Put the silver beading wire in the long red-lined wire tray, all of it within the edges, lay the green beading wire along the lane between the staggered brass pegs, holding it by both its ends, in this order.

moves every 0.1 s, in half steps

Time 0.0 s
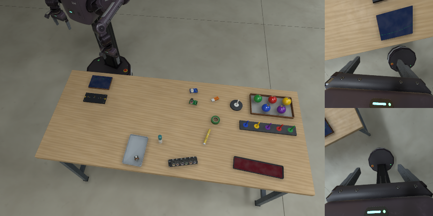C559 R300806618500600500410500543110e246718676 L396833553500600500410500543110e425743620

R499500504 L499498504
B500502500
B501507500
R501498503 B501514500
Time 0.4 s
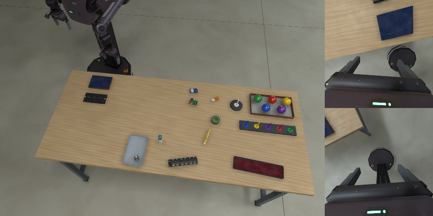C559 R301806618500600500410500543110e247718675 L397832552500600500410500543110e426743619

B502522500
B503529500
B504535500
B504540500
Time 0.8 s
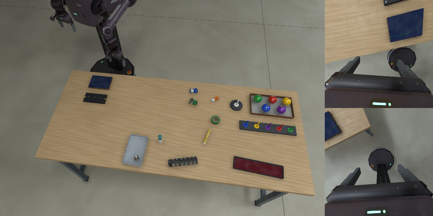C559 R313806610500600500410500543110e257718669 L409833545500600500410500543110e436743613

B504545500
B505549500
B505552500
B505555500
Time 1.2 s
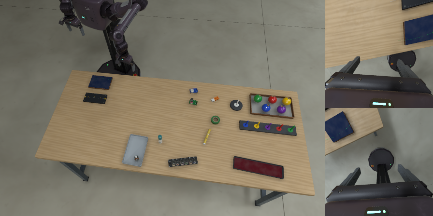C559 R332806599500600500410500543110e276718658 L428833534500600500410500543110e455743602

B505557500
B506558500
B506557500
B505556500
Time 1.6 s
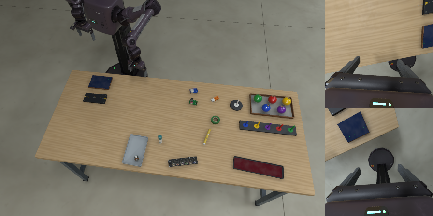C559 R354806585500600500410500543110e297718645 L450833520500600500410500543110e476743588

B505554500
B505551500
B504548500
B504544500
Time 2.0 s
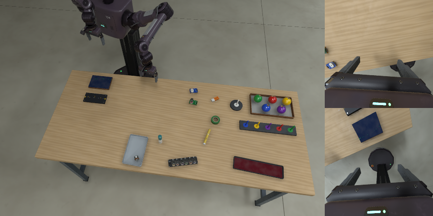C559 R373806574500600500410500543110e317718633 L469833509500600500410500543110e496743577

B504538500
B503532500
B502526500
B502519500
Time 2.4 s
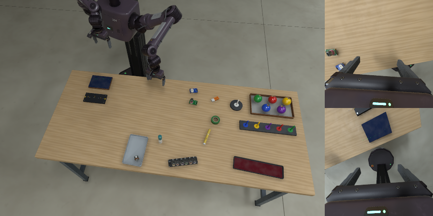C559 R385806567500600500410499543110e329718626 L481833502500600500410500543110e509743569

B502512500
hold
hold
hold
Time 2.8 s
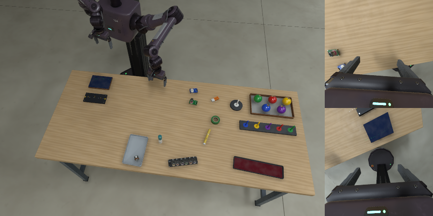C559 R386806566500600500410500543110e332718624 L482833501500600500410500543110e512743567

hold
hold
hold
hold
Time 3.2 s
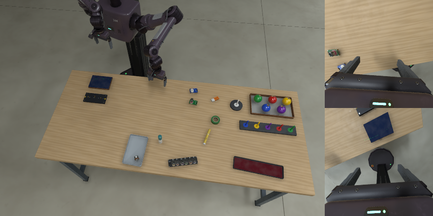C559 R386806566500600500410500543110e332718624 L482833501500600500410500543110e511743567

hold
hold
R494500500500504500460 L499498504500500500460
R487504496500508500460 L499498502500500500460
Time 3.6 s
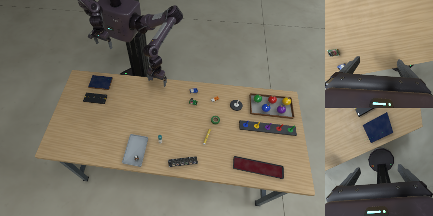C559 R385806566500600500411500545110e332718623 L482833501500600500410500543110e512743567

R467510483500520500460 L499498502500500500460
R446516470500534500500
R427524460498546499460 L499498504
R416528454498556499469 L499498504500500500460
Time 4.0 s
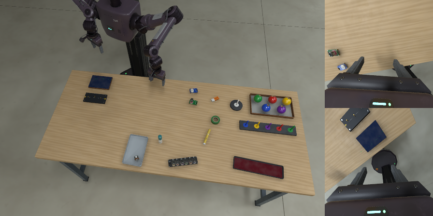C559 R373811558500600500427500568070e328721621 L482833501500600501410500543079e511743567

R413532451500560500500 L499498504500500500469
R415538452500560500500
R422552456497560501500
R430564461497560501500
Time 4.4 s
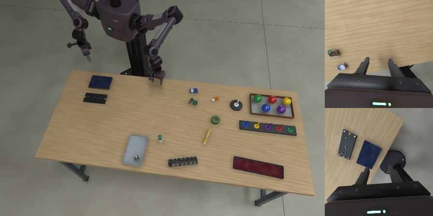C559 R355821547500600500466500594055e322727615 L482833501500600501410500543055e512744567

R438576466499558502500
R443580469500556500500
R452572474498550499500
R462558480497540501500e472550468
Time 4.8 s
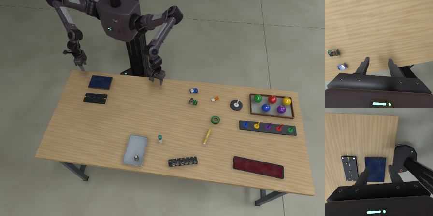C559 R343838540501600500505500600055e315737606 L482833501500600501410500543055e512744567

R476536488497526501500e480538477
R489516496498512499500
R496504501500504500500
hold
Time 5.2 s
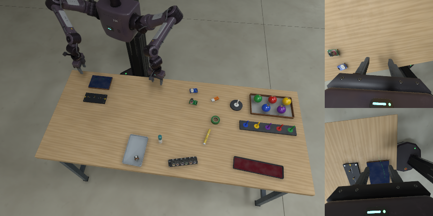C559 R341842539500600500515500599055e312742604 L482833501500600501410500543055e512744568

hold
hold
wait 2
L499496504
R500498506 L498496506
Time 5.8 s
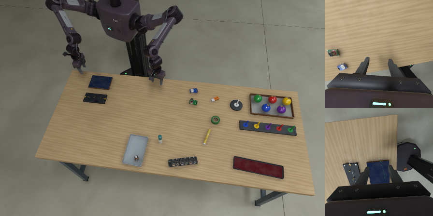C559 R341842539500600500514500599055e312742603 L482833501500600501410500543055e512743568

L498496506
R499498504
hold
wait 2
L501500504
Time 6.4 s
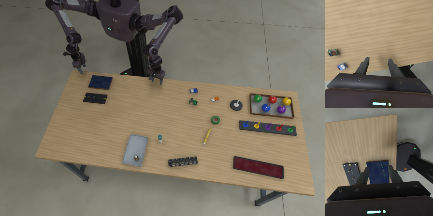C559 R341841539500600500514500599055e312742604 L482833501500600501410500543055e512743568

R499498504 L501502504499498504500
L501506503499496508500
L501512503499496510500
L499518502500496513500e523534499
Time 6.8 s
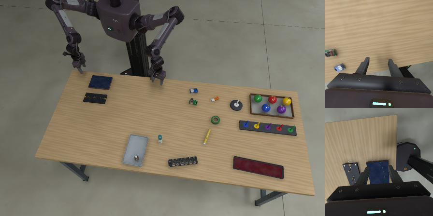C559 R341841539500600500514500599055e312742604 L482835501495600500409495541055e514746569

L497522501501496517500e528544498
L491526501500494519500e527550500
L483532501500496521500e528556498
L475538500501498523500e525564493
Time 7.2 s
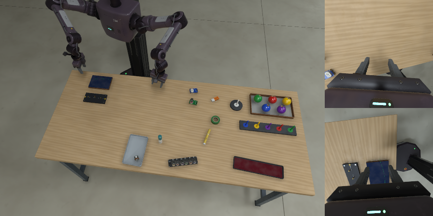C559 R341841539500600500514500599055e312742604 L481841501480598500409482538055e521757570

L465542499502498526500e523572488
L450546499504500528500e518582483
L434546498504504528500e512588476
L416546499504510528500e502590467
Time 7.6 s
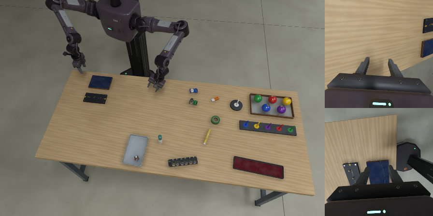C559 R341841539500600500514500599055e312742604 L470851500460592503416462538055e525774567

L399540500502512528500e490586459
L384536501502516528500e481586454
L371528503500522527500e466582443
L362520506501526523500e449572436
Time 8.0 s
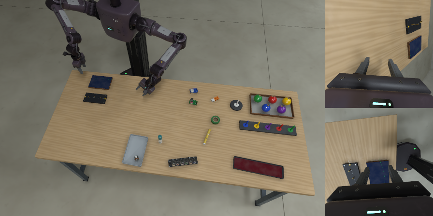C559 R341841539500600500514500599055e312742604 L445860499443581511431445547055e520791557

L358512512498530518500e438560432
L356504517495534515500e428542429
L363498522493536510500e421526431
L375494525488538505500e415510431
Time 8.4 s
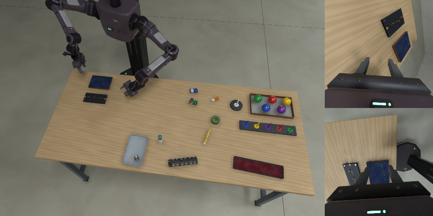C559 R341841539500600500514500599055e312742604 L414862502438575525452439563055e505801542

L388494528485540500500e412496439
L406494527484540497500e411480442
L422496521482540492500e411470451
L439496514477538486500e413458458
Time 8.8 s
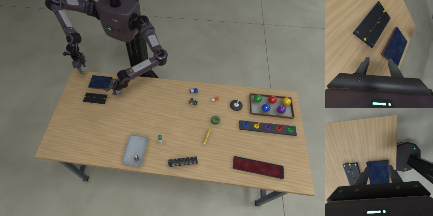C559 R341841539500600500514500599055e312742604 L392861507449580534474449582055e486797529

L455496509474538483500e417446465
L471496499474536481500e418446474
L482494490473532479500e422444482
L491492481473528479500e428440490
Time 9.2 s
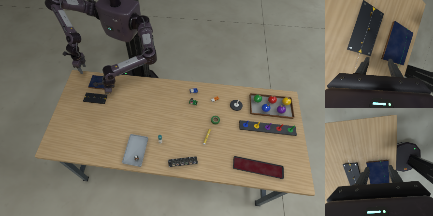C559 R341841539500600500514500599055e312741604 L385860506470591528492469595055e470785523

L500488473473526479500e439444495
L506482468474522481500e445446501
L510480469476518482500e450450505
L512478468478516483500e456456507
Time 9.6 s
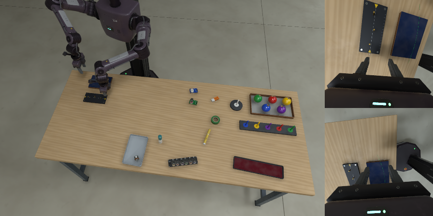C559 R341841539500600500514500599055e312742604 L386857499488598513506487599055e459773523

L512478470482512484500e460464508
L510478476485510487500e466470508
L508482482488508490500e475480507
L506486487492504493500e482488505
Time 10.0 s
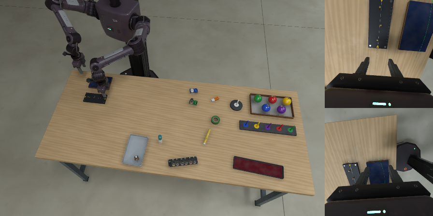C559 R341841539500600500514500599055e312742604 L388853493499600502514498599055e453766525

L504492495495502496500e487496502
Le491498501
hold
hold
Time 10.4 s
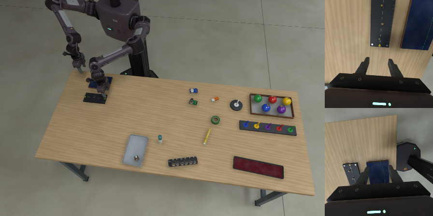C559 R341841539500600500514500599055e312742604 L388852492500600500514500599055e452765526

L501504503500500500460
L501512503500500500460e489500501
L504526501500500500460
L504540501
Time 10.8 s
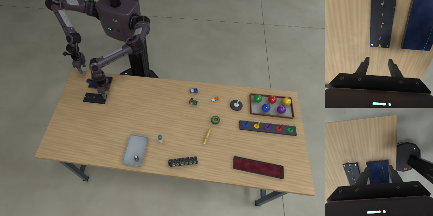C559 R341841539500600500514500599055e312742604 L389855492500600500515500599053e452765525

L506552502499498502461
L506556502
L506552502
L504544501498500499500
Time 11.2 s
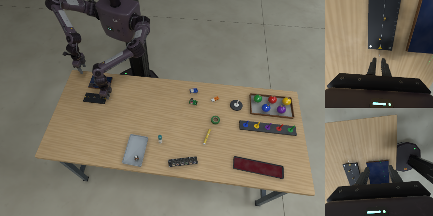C559 R341841539500600500514500599055e312742604 L390867492500600500514500599014e452771524

L501536503
L501526504
L501516503
L501508503
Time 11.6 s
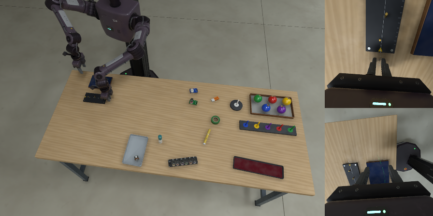C559 R341841539500600500514500599055e312742604 L390874492500600500514500599014e451775523

hold
hold
L499498502500500500486
hold
hold
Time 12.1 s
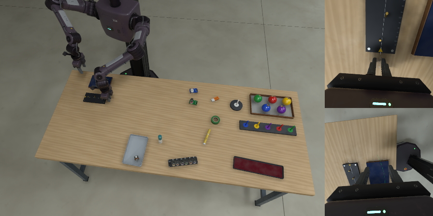C559 R341841539500600500514500599055e312742604 L390874491500600500514500599010e451775523

hold
hold
hold
hold
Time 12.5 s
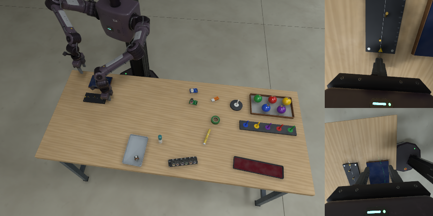C559 R341841539500600500514500599055e312742604 L390874492500600500514500599000e451775523

L501498503
hold
L504498501
hold
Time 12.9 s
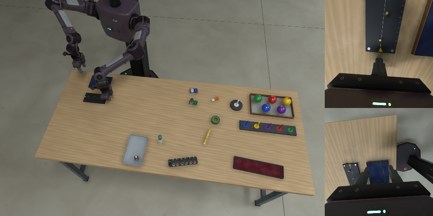C559 R341841539500600500514500599055e312742604 L390874491500600500514500599000e451775523

hold
hold
hold
hold
L499494502
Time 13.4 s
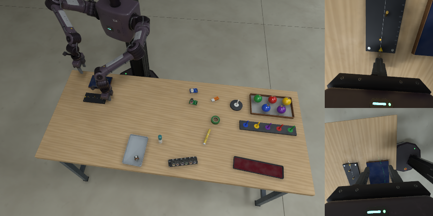C559 R341841539500600500514500599055e312742604 L390874491500600500514500599000e451775523

L499486502
L501464503
L501444504e505470506
L501422504e503456509
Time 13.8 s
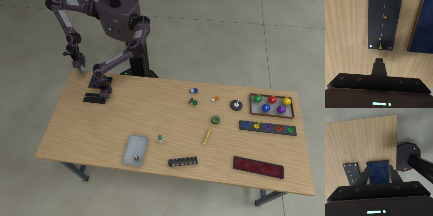C559 R341841539500600500514500599055e312742604 L390865491500600500514500599000e452771524

L503404503e502448513
L501394503e496436520
L501390504e490428526
L501388504e488426532
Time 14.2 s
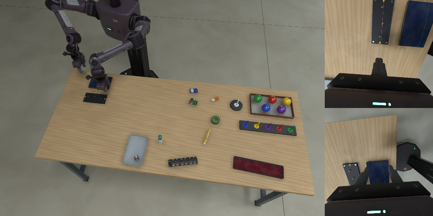C559 R341841539500600500514500599055e312742604 L390841492500600500514500599000e454757528

L501390503e482428536
L501398503e480438538
L501410503e478448537
L499440502e479466527
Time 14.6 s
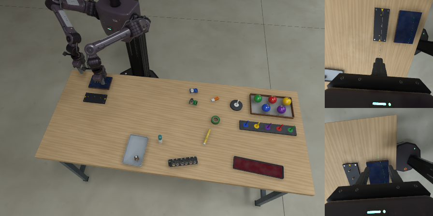C559 R341841539500600500514500599055e312742604 L390820492500600499514501599000e451742537

L499468502e483484514
L501488503
L501496503
hold
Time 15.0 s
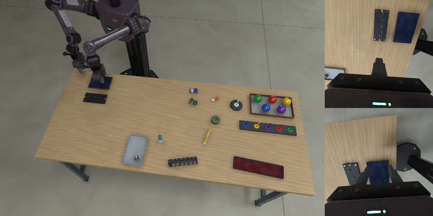C559 R341841539500600500514500599055e312742604 L390818492500600500514500599000e450740539

hold
hold
hold
hold
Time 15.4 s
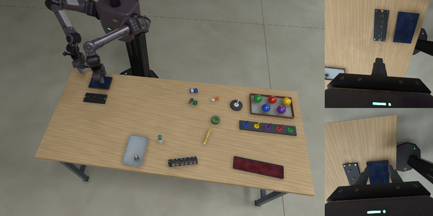C559 R341841539500600500514500599055e312742604 L390818492500600500514500599000e450740539

hold
hold
hold
hold
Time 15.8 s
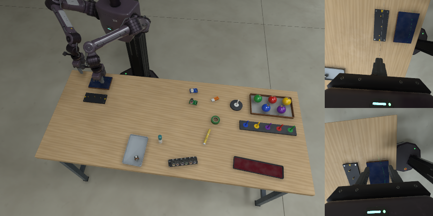C559 R341841539500600500514500599055e312742604 L390818492500600500514500599000e450740539

hold
hold
hold
hold
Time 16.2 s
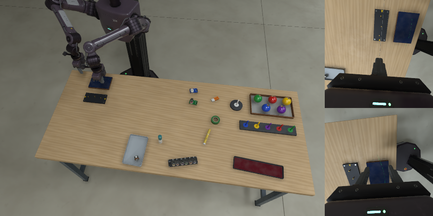C559 R341841539500600500514500599055e312742604 L390818492500600500514500599000e450740539

hold
hold
B501504501
B501509502
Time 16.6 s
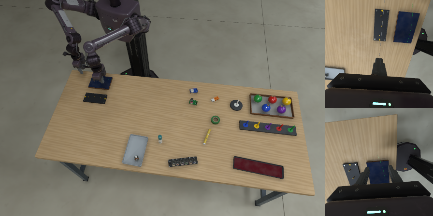C559 R341841539501600500514500599055e313742603 L391818491500600500514500599000e451740538

B502514503
B503518504
B504523504
B504527505
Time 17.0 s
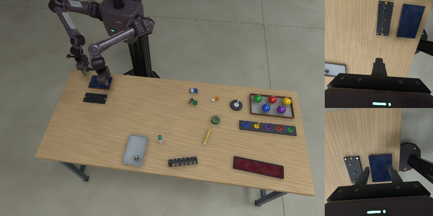C559 R350841533501600500513500599055e320742598 L400818486500600500512500599000e458740534

B505532506
B506536507
B506539508
B506543509
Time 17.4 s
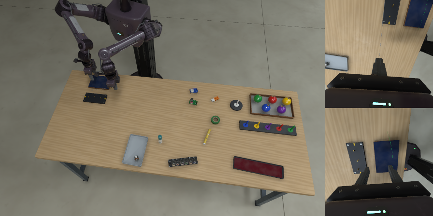C559 R366841522501600500511500599055e333742587 L417818476500600500510500599000e473740526

B507547509
B508551510
B508554511
B508557511
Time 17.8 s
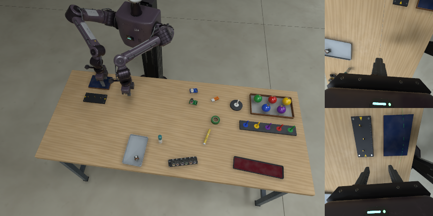C559 R389841508500600500507500600055e353742572 L441818463500600500507500600000e495740516

B508559511
B509561512
B510563513
B510565513
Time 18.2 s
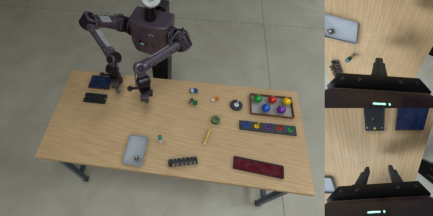C559 R417841491500600500504500600055e379742555 L471818449500600500503500600000e523740504

B510566513
B510567513
B510569513
B510569514
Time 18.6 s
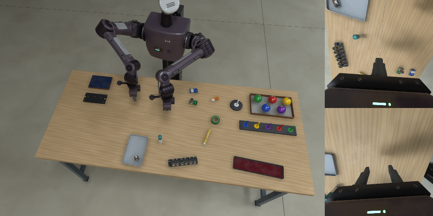C559 R448841475500600500500500600055e407742537 L504818435500600500499500600000e553740492

B510569514
B510568514
B510568513
B510567513
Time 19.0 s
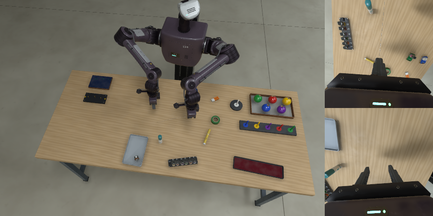C559 R481841459500600500495500600055e437742520 L538818422500600500495500600000e585740481

B509566513
B509564513
B509562512
B509560512
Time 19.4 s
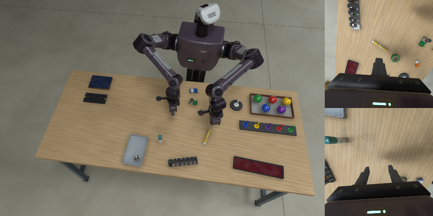C559 R512841447500600500492500600055e466742505 L571818411500600500491500600000e615740472

B509558511
B509555511
B508552510
B507549510
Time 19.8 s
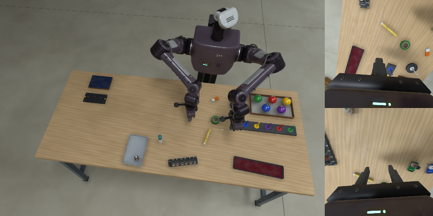C559 R538841436500600501488499599055e491742493 L598818403500600500488500599000e641740465

B507545509
B506541508
B506537507
B505533506
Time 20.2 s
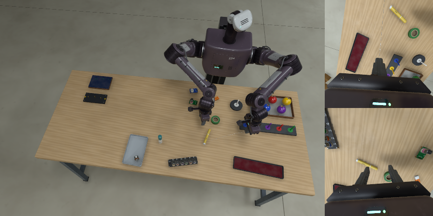C559 R558841429500600500486500599055e510742484 L619818397500600500485500599000e661740460

B504529506
B504525505
B503520504
B502516503
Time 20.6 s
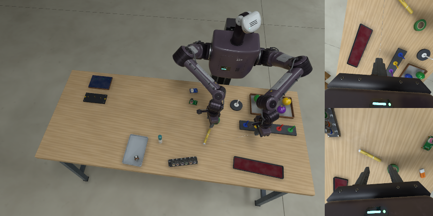C559 R569841425500600501485499599055e522742479 L631818395500600500484500599000e673740457

B502511502
B501506501
hold
hold
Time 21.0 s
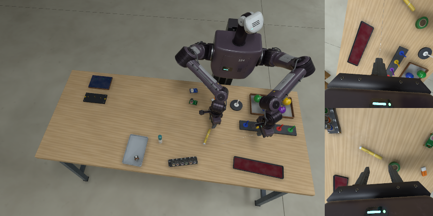C559 R572841425500600500484500599055e525742478 L633818394500600500484500599000e677740457

hold
hold
hold
hold
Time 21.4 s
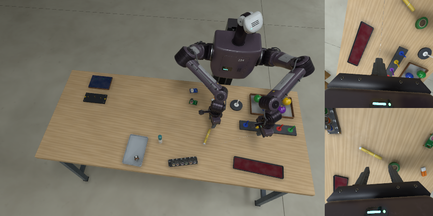C559 R572841425500600500484500599055e525742478 L633818394500600500484500599000e676740457

hold
hold
hold
hold
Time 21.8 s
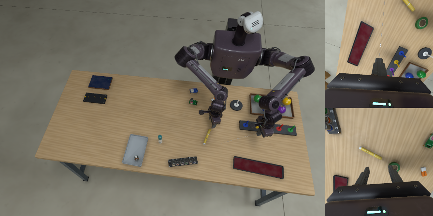C559 R572841425500600500484500599055e525742478 L633818394500600500484500599000e676740457

hold
hold
hold
L504500498
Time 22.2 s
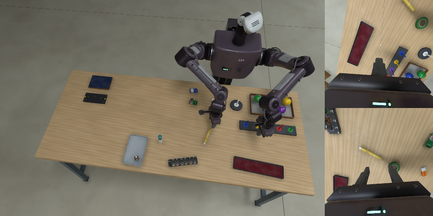C559 R572841425500600500484500599055e525742478 L633818394500600500484500599000e676740457

L512502489497504500500
L532506471493510500500
L551510451490514500500
L568512433489518502500
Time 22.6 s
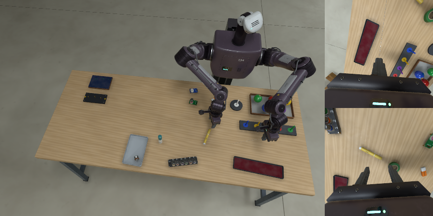C559 R571841425500600500484500599055e525742478 L641820385499600495492505600000e678741456

L579516421486522500500
L582526418483522500500e519546472
L579536418483524500500e523562467
L574552425484522501500e523572467
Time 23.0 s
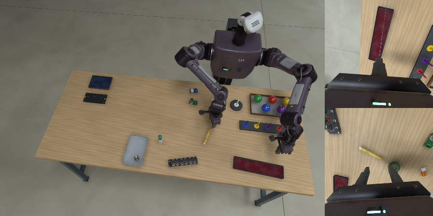C559 R572841425500600500484500599055e525742478 L659827367497599484510517598000e683749452

L565564435484522501500e520574468
L549574451487518501500e517576473
L534580465490512500500e510572478
L517586483494506498500
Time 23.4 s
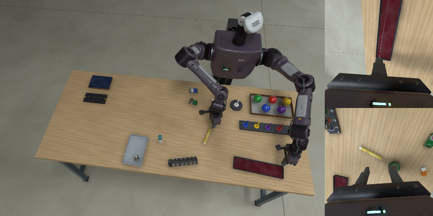C559 R572841425500600500484500599055e525742478 L669844356494597477521524595000e688765447

L505586496496502499500
L499584502
L498580503
L498572503
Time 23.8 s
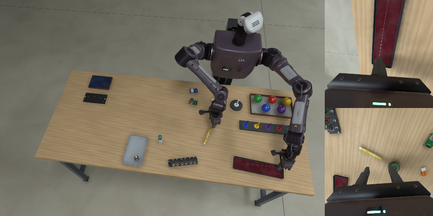C559 R572841425500600500484500599055e525742478 L670863356494597476521525595000e690775445

L498560503
L498544503
L497528505
L498514503
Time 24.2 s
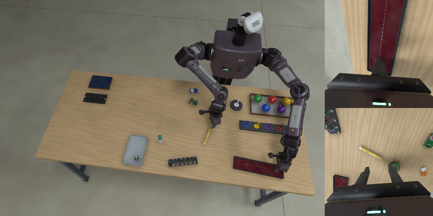C559 R572841425500600500484500599055e525742478 L669872356494597476521525595000e689781444

L499504504
hold
L499498504
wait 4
L497498505
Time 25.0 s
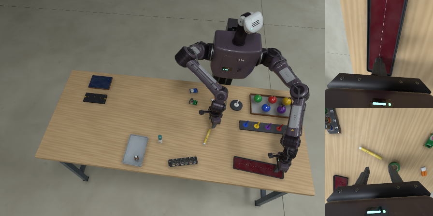C559 R572841425500600500484500599055e525742478 L669873356494597476521525594000e689781444

hold
hold
L499496504
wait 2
L499498504500500500520
hold
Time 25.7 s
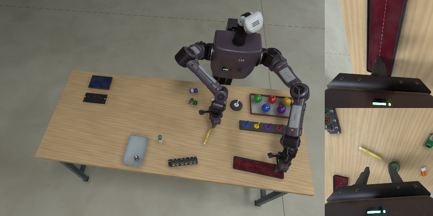C559 R572841425500600500484500599055e525742478 L669873356494597476521525594000e689781444

hold
hold
hold
hold
L499496504
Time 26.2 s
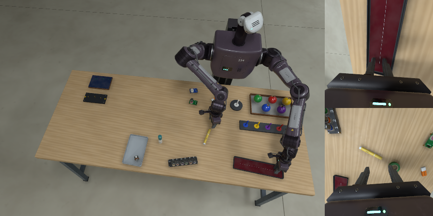C559 R572841425500600500484500599055e525742478 L669873356494597476521525595020e689781444

L499492504
L498480503500500500510
L498462503
L499440504
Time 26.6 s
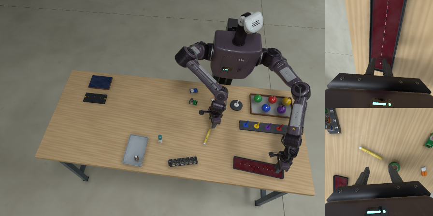C559 R572841425500600500484500599055e525742478 L669867356494597476521525595020e689779444

L498420506
L495404507e488450504
L493398510501498498500e484448506
L484396520503496500500
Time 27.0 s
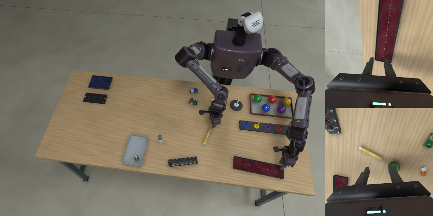C559 R572841425500600500484500599055e525742478 L668846357495597476520525595030e690768446

L472400534506492499500
L461410546508488499500
L449424559511484498500
L435446572513480499500e474456509
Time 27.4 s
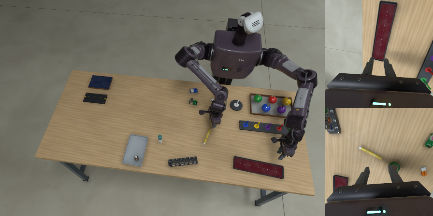C559 R572841425500600501484500599055e525742478 L659828367497598482510519598030e689758449

L426470582516478499500e470454511
L424488588517476500500e468460512
L421496589517476500500e464466509
L427500583516478499500e464474506
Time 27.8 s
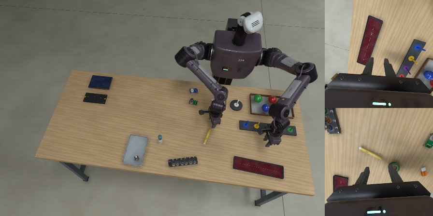C559 R572841425500600501484500599055e525742478 L642825386500600493493507600030e684748453

L437500573514480500500e466478503
L455502554512486501500e472484502
L474500531507492500500
L490500515
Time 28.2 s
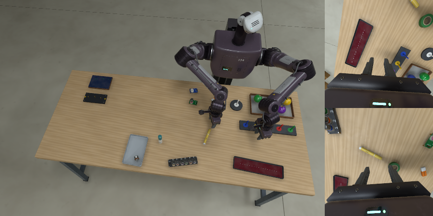C559 R571841425500600500484500599055e525741478 L633825395501600500484500599030e680744454

L495500507
hold
hold
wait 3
L502500501
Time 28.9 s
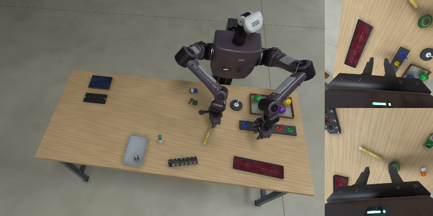C559 R572841425500600500484500599055e525741478 L633825395500600500484500599030e679744454

hold
hold
hold
B500499500
B499495499
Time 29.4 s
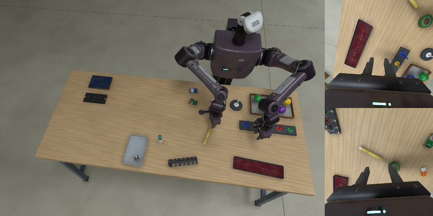C559 R571841425500600500484500599055e525741478 L633826395500600500484500599030e679744454

B498490498
L497498505 B498486497
B497481496
B496475495
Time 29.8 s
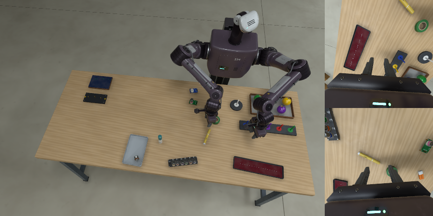C559 R563841427500600501485500599055e519741481 L625826397500600500485500599030e673744455

B495471494
B495467493
B494462492
B493458491
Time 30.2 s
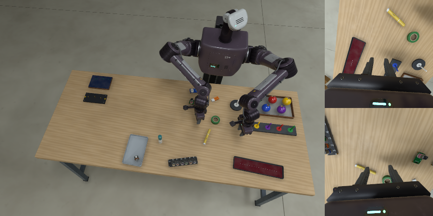C559 R546841433500600500487500599055e503741487 L607826401500600500487500599030e657744459

B492455490
B492451490
B491447489
B491444488
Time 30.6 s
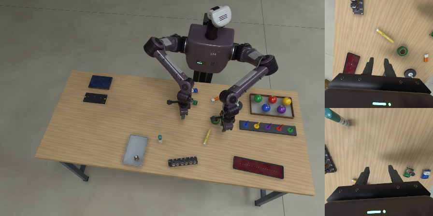C559 R521841443500600500491500600055e481741498 L581826409500600500490500600030e634744464

B490441488
B490439487
B489437487
B489435486
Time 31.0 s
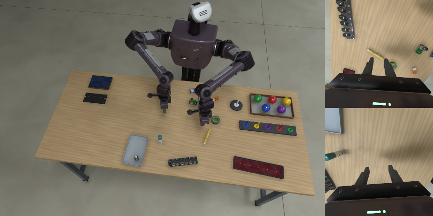C559 R491841455500600500495500600055e454741511 L549826419500600500494500600030e605744472

B488433486
B488431486
B488430486
B489430485
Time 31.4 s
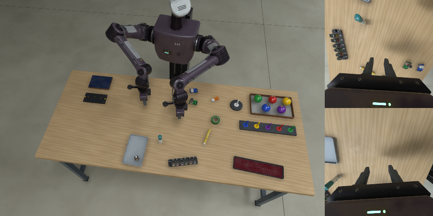C559 R458841471500600500499500600055e423741528 L514826432500600500499500600030e573744482

B488430485
B488430485
B488431485
B488432486
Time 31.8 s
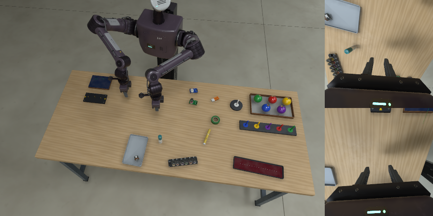C559 R425841488500600500504500600055e393741547 L479826447501600500503500600030e540744494

B488433486
B489434486
B489436487
B490438487
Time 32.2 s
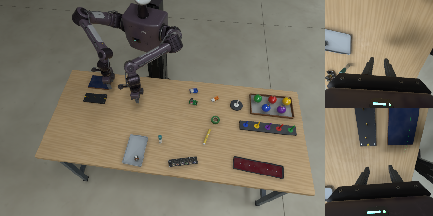C559 R395841505500600500508500600055e366741566 L448826462501600500507500600030e510744507

B490440488
B491443488
B491447489
B492450489
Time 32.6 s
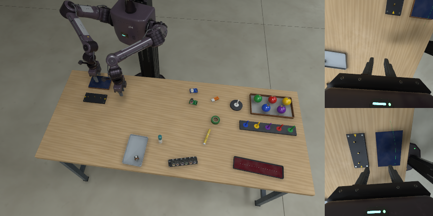C559 R370841521501600500512500599055e342741583 L421826476501600500511500599030e485744518

B492453490
B493457491
B494462492
B495466493
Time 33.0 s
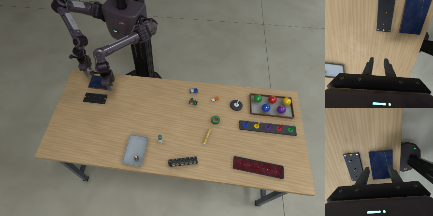C559 R351841533501600500514500599055e325741596 L402825486501600500514500599030e466744528

B495470494
B495475495
B496480496
B498484497
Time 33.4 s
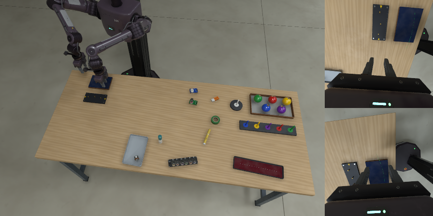C559 R341841541501600500516500599055e315742605 L391825493501600500515500599030e454744534

B499489498
B499494499
hold
hold
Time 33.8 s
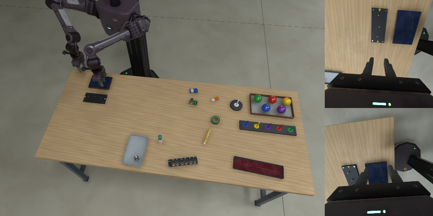C559 R339841542501600500516500599055e312742607 L389826494501600500515500599030e451744536

hold
hold
hold
hold
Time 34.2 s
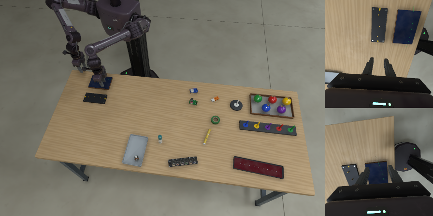C559 R340841542500600500516500599055e312741607 L389826494500600500515500599030e451744536

R501500502500500500475 L502502509
R502504501500498500500 L504508516
R502510501500494500500 L505520531500502500500
R504516501500490500500 L506534550500504500500
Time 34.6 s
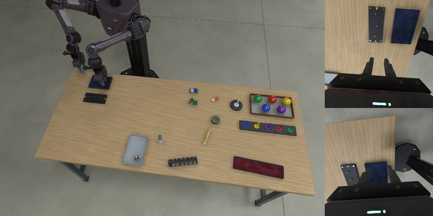C559 R340843542500600501513499599041e312742606 L390829499501600500516500599030e454745535

R504522499500486500500 L507548569500506500500
R505526497498484499500e497522480 L509554580500506500500
R506528495498484499500e494530479 L510558584500506500500
R505530497500484500500e498528479 L510560586500506500500
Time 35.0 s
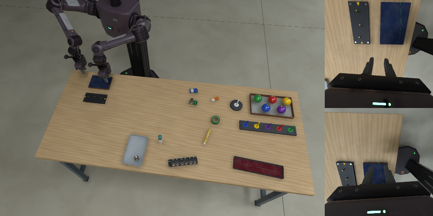C559 R341849540501600500501500600030e312746603 L392842516501600500521500598030e460749533

R505530497499484502500 L510560586500506500500
R503528497498484501500 L509558582501506502500e501520490
R505524497500486500500 L508550571502506501500
R502518499500488500500 L508540559500504500500
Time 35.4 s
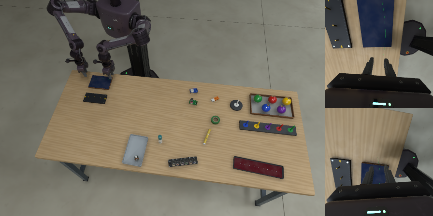C559 R342855539500600500489500599030e313749600 L393854532500600500525500597030e461753530

R502512501 L503524539
R502506501500496500500 L503512520500502500500
L502504509
hold
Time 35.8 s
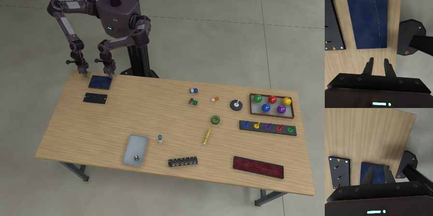C559 R342857539500600500487500599030e313750599 L394857536500600500526500597030e460755530

hold
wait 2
R499504504498500499484 L499504502500500500484
R499512504 L499512502
R499528504e493528488 L499528502
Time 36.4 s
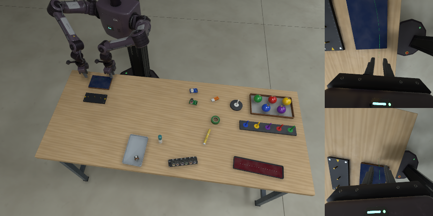C559 R342859539500600500487500599030e312750599 L394859536500600500526500597016e460756529

R499542502e489544482 L499542502500502500500
R499550502e493542481 L499548502
R500546500e499534483 L499546502500502500500
R499538502 L499538504
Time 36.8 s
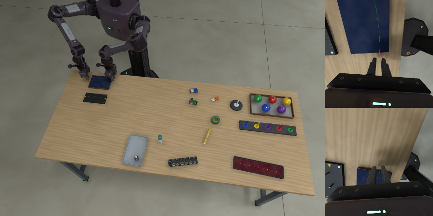C559 R342869539500600500487500599014e311758596 L393869536501600500528500596014e456761527

R501528504 L499528504
R501518502 L501518502
R499508502 L501510502
R499502502
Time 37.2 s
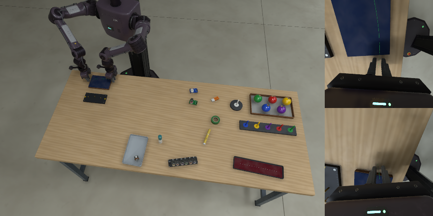C559 R342873539500600500487500599014e311761594 L393873536500600500528500596014e455764526

hold
R501498502500500500486 L502498501499500502486
hold
L501498502500500500500
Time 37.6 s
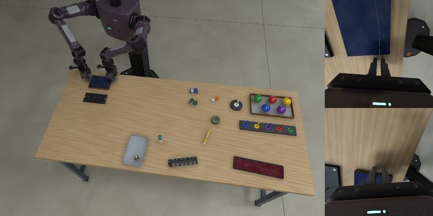C559 R342873539500600500487500599012e311761594 L393873536500600500528500596003e456764526

hold
hold
R499500502
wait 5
R502498501
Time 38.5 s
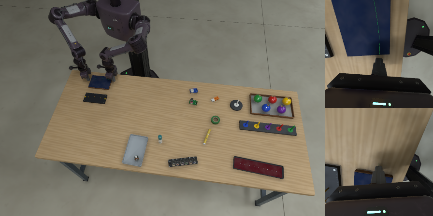C559 R342873539500600500487500599000e311761594 L393873536500600500528500596000e455764526

hold
hold
hold
R501496502500502500500 L499496502
R501490502500504500500 L499490502500496500500
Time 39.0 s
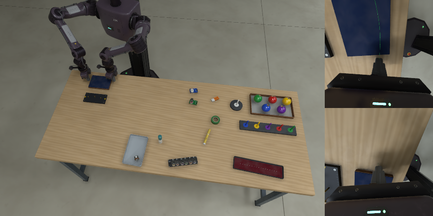C559 R342873539500600500487500599000e311761594 L393873536500600500528500596000e455764526

R499480502500508500500 L501478502500490500500
R499468504500512500500 L503468503500486500500
R499460504500514500500 L501462502500482500500e508480507
R499458502500514500500 L502460501500480500500
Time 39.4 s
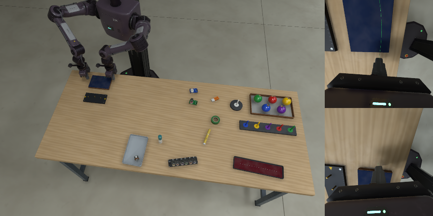C559 R342867539500600500495500600000e310758596 L393867536500600500518500598000e458761527

R499462502500514500500 L502462501500482500500
R499466502500514500500 L501466502500484500500
R499476502 L501476502500490500500
R499486502500504500500 L502486501500494500500
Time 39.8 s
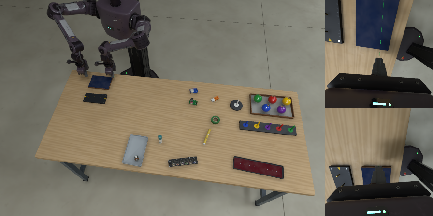C559 R341860539500600500504500600000e309755599 L394860536500600500506500600000e460758528

hold
hold
hold
R499498498 L501500498
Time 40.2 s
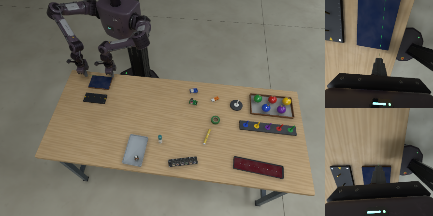C559 R341859539501600500505500600000e309755599 L394859536500600500505500600000e461758529

R498498491 L499498489
R497500474499502502500 L497498470500502500500
R494500457499504502500 L494500450500504500500
R493498439500504500500 L493500433500504500500e487496500
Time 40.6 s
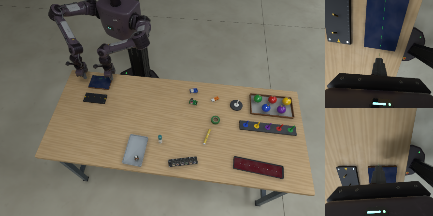C559 R340859531500600500507500600000e313756595 L393859528500600501507499600000e461758528

R490498428500504500500 L490498422500504500500e484498499
R489498426500504500500 L490498416498506499500e478504498
R489498424498506499500 L490500414498506499500e471508498
R489498424498506501500 L490498416500504500500e467508499
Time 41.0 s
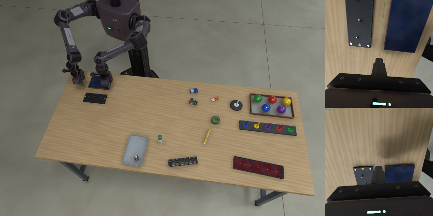C559 R338859514500600500511500599000e323761586 L390859508500600500511500599000e457758528

R488498428499504502500 L489496419500504500500e466518494
R490498436498504499500 L492498429498504499500e469528491
R494498450498504499500 L494500444498504499500
R497498470 L496498465
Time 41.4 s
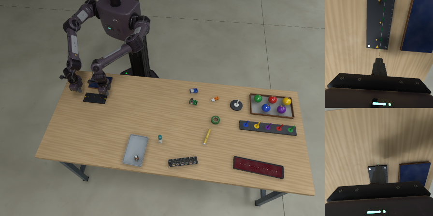C559 R336859500500600501514499599000e338770578 L388859493500600501514499599000e451762527

R497496489 L498496485
R498498499
R499498504 L499498502
hold
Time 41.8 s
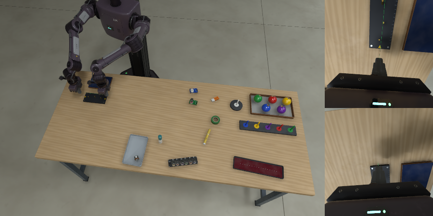C559 R336859499500600500514500599000e341772576 L388859492500600500514500599000e450762527

hold
hold
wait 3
R498498508
R497498510
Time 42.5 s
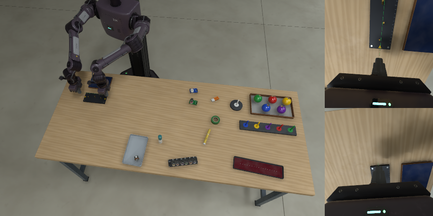C559 R336859499500600500514500599000e341772576 L388859492500600500514500599000e449762527

hold
hold
hold
R498502508 L501502504
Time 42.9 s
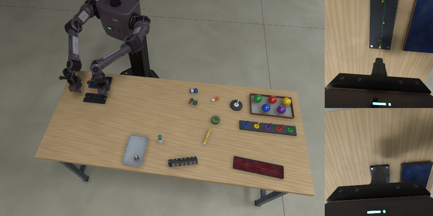C559 R336859499500600500514500599000e340771577 L388859492500600500514500599000e449762527

R498506508 L501506504
R495516509500502500500 L499516504500502500500
R495526509 L497524503
R496530507 L499530504
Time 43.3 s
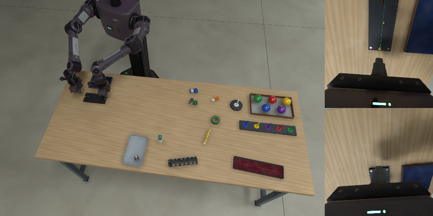C559 R336863500500600500515500599000e339773576 L387863492500600500515500599000e449764527

R498532508 L499532504
R498532506 L499532502498502499500
R499528504498496501500 L499530502498506499500e492534493
R500524500499486502500 L501522498500514500500e489530495
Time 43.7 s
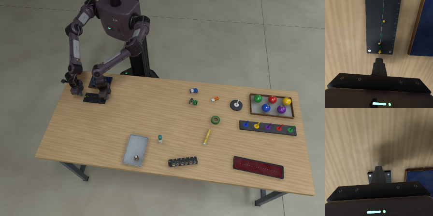C559 R335870500500600500512500599000e339777576 L387871492500600500518500598000e448769525

R499518498500480500500 L499518496500520500500e484516499
R499514496500476500500 L498514493500524500500
R499510498498476499500e520536496 L497510495500524500500
R500506500498482499500e523540494 L499506498500518500500e489516501
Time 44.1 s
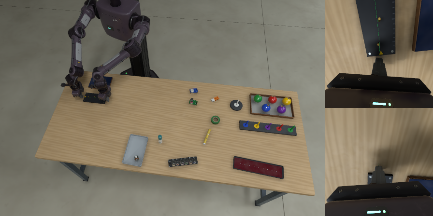C559 R335873498500600499495501600000e343782575 L387874490500600500535500594000e446771525

R499502504500490500500 L498502499498510499500
R501500504
hold
L501498502500500500500
hold
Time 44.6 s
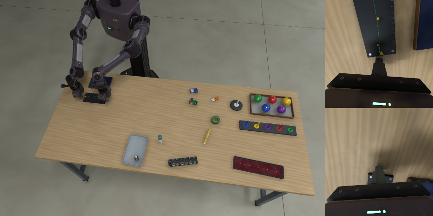C559 R335874497500600500492500600000e345785574 L387874489500600500537500593000e446772525

L499498504
R500498508500500500520 L499498504500500500520
hold
hold
hold
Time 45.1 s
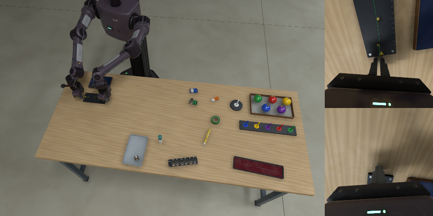C559 R335874497500600500492500600003e345785574 L387874490500600500537500593015e446772525

hold
hold
hold
R500494508 L501492502
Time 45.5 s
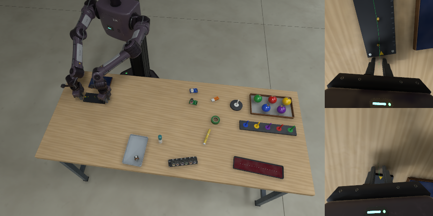C559 R335874497500600500492500600020e345785574 L387874490500600500537500593020e446772525

R500486508 L501484502
R498468506 L499468504
R498448506500500500540 L499450504500500500540
R500430508500500500540 L499430502500500500540
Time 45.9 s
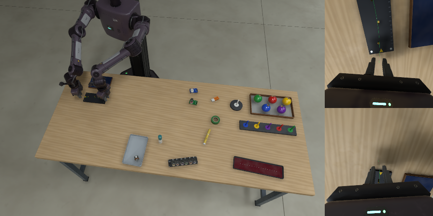C559 R335865497500600500492500600020e344780575 L387866489500600500537500593020e447769525

R502418509500500500540 L503418503500500500540
R500416508500500500540 L501416504500500500540
R500424508500500500536 L500422506500500500540
R498448508 L499446502501500498529
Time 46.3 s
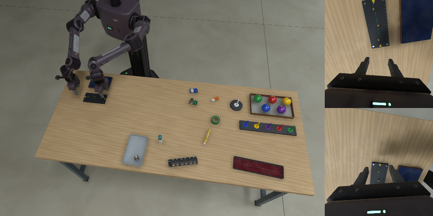C559 R335848497500600500492500600060e344769576 L387848490499600500537500593062e449761528

R498472508 L499472502
R498490506
L499496504
R502500507
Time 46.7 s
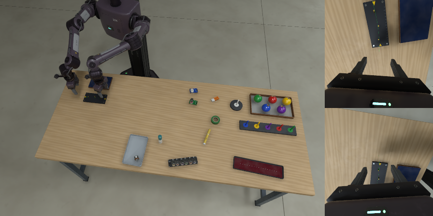C559 R335846497500600500492500600070e345767577 L387846489500600500537500593070e449759528

L501498504
hold
hold
hold
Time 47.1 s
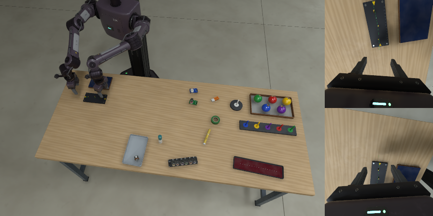C559 R335846497500600500492500600070e344767577 L387846489500600500537500593070e449759528

hold
hold
hold
hold
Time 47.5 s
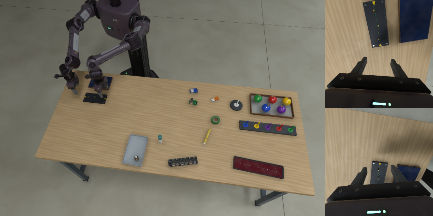C559 R335846497500600500492500600070e344767577 L387846489500600500537500593070e449759528

done
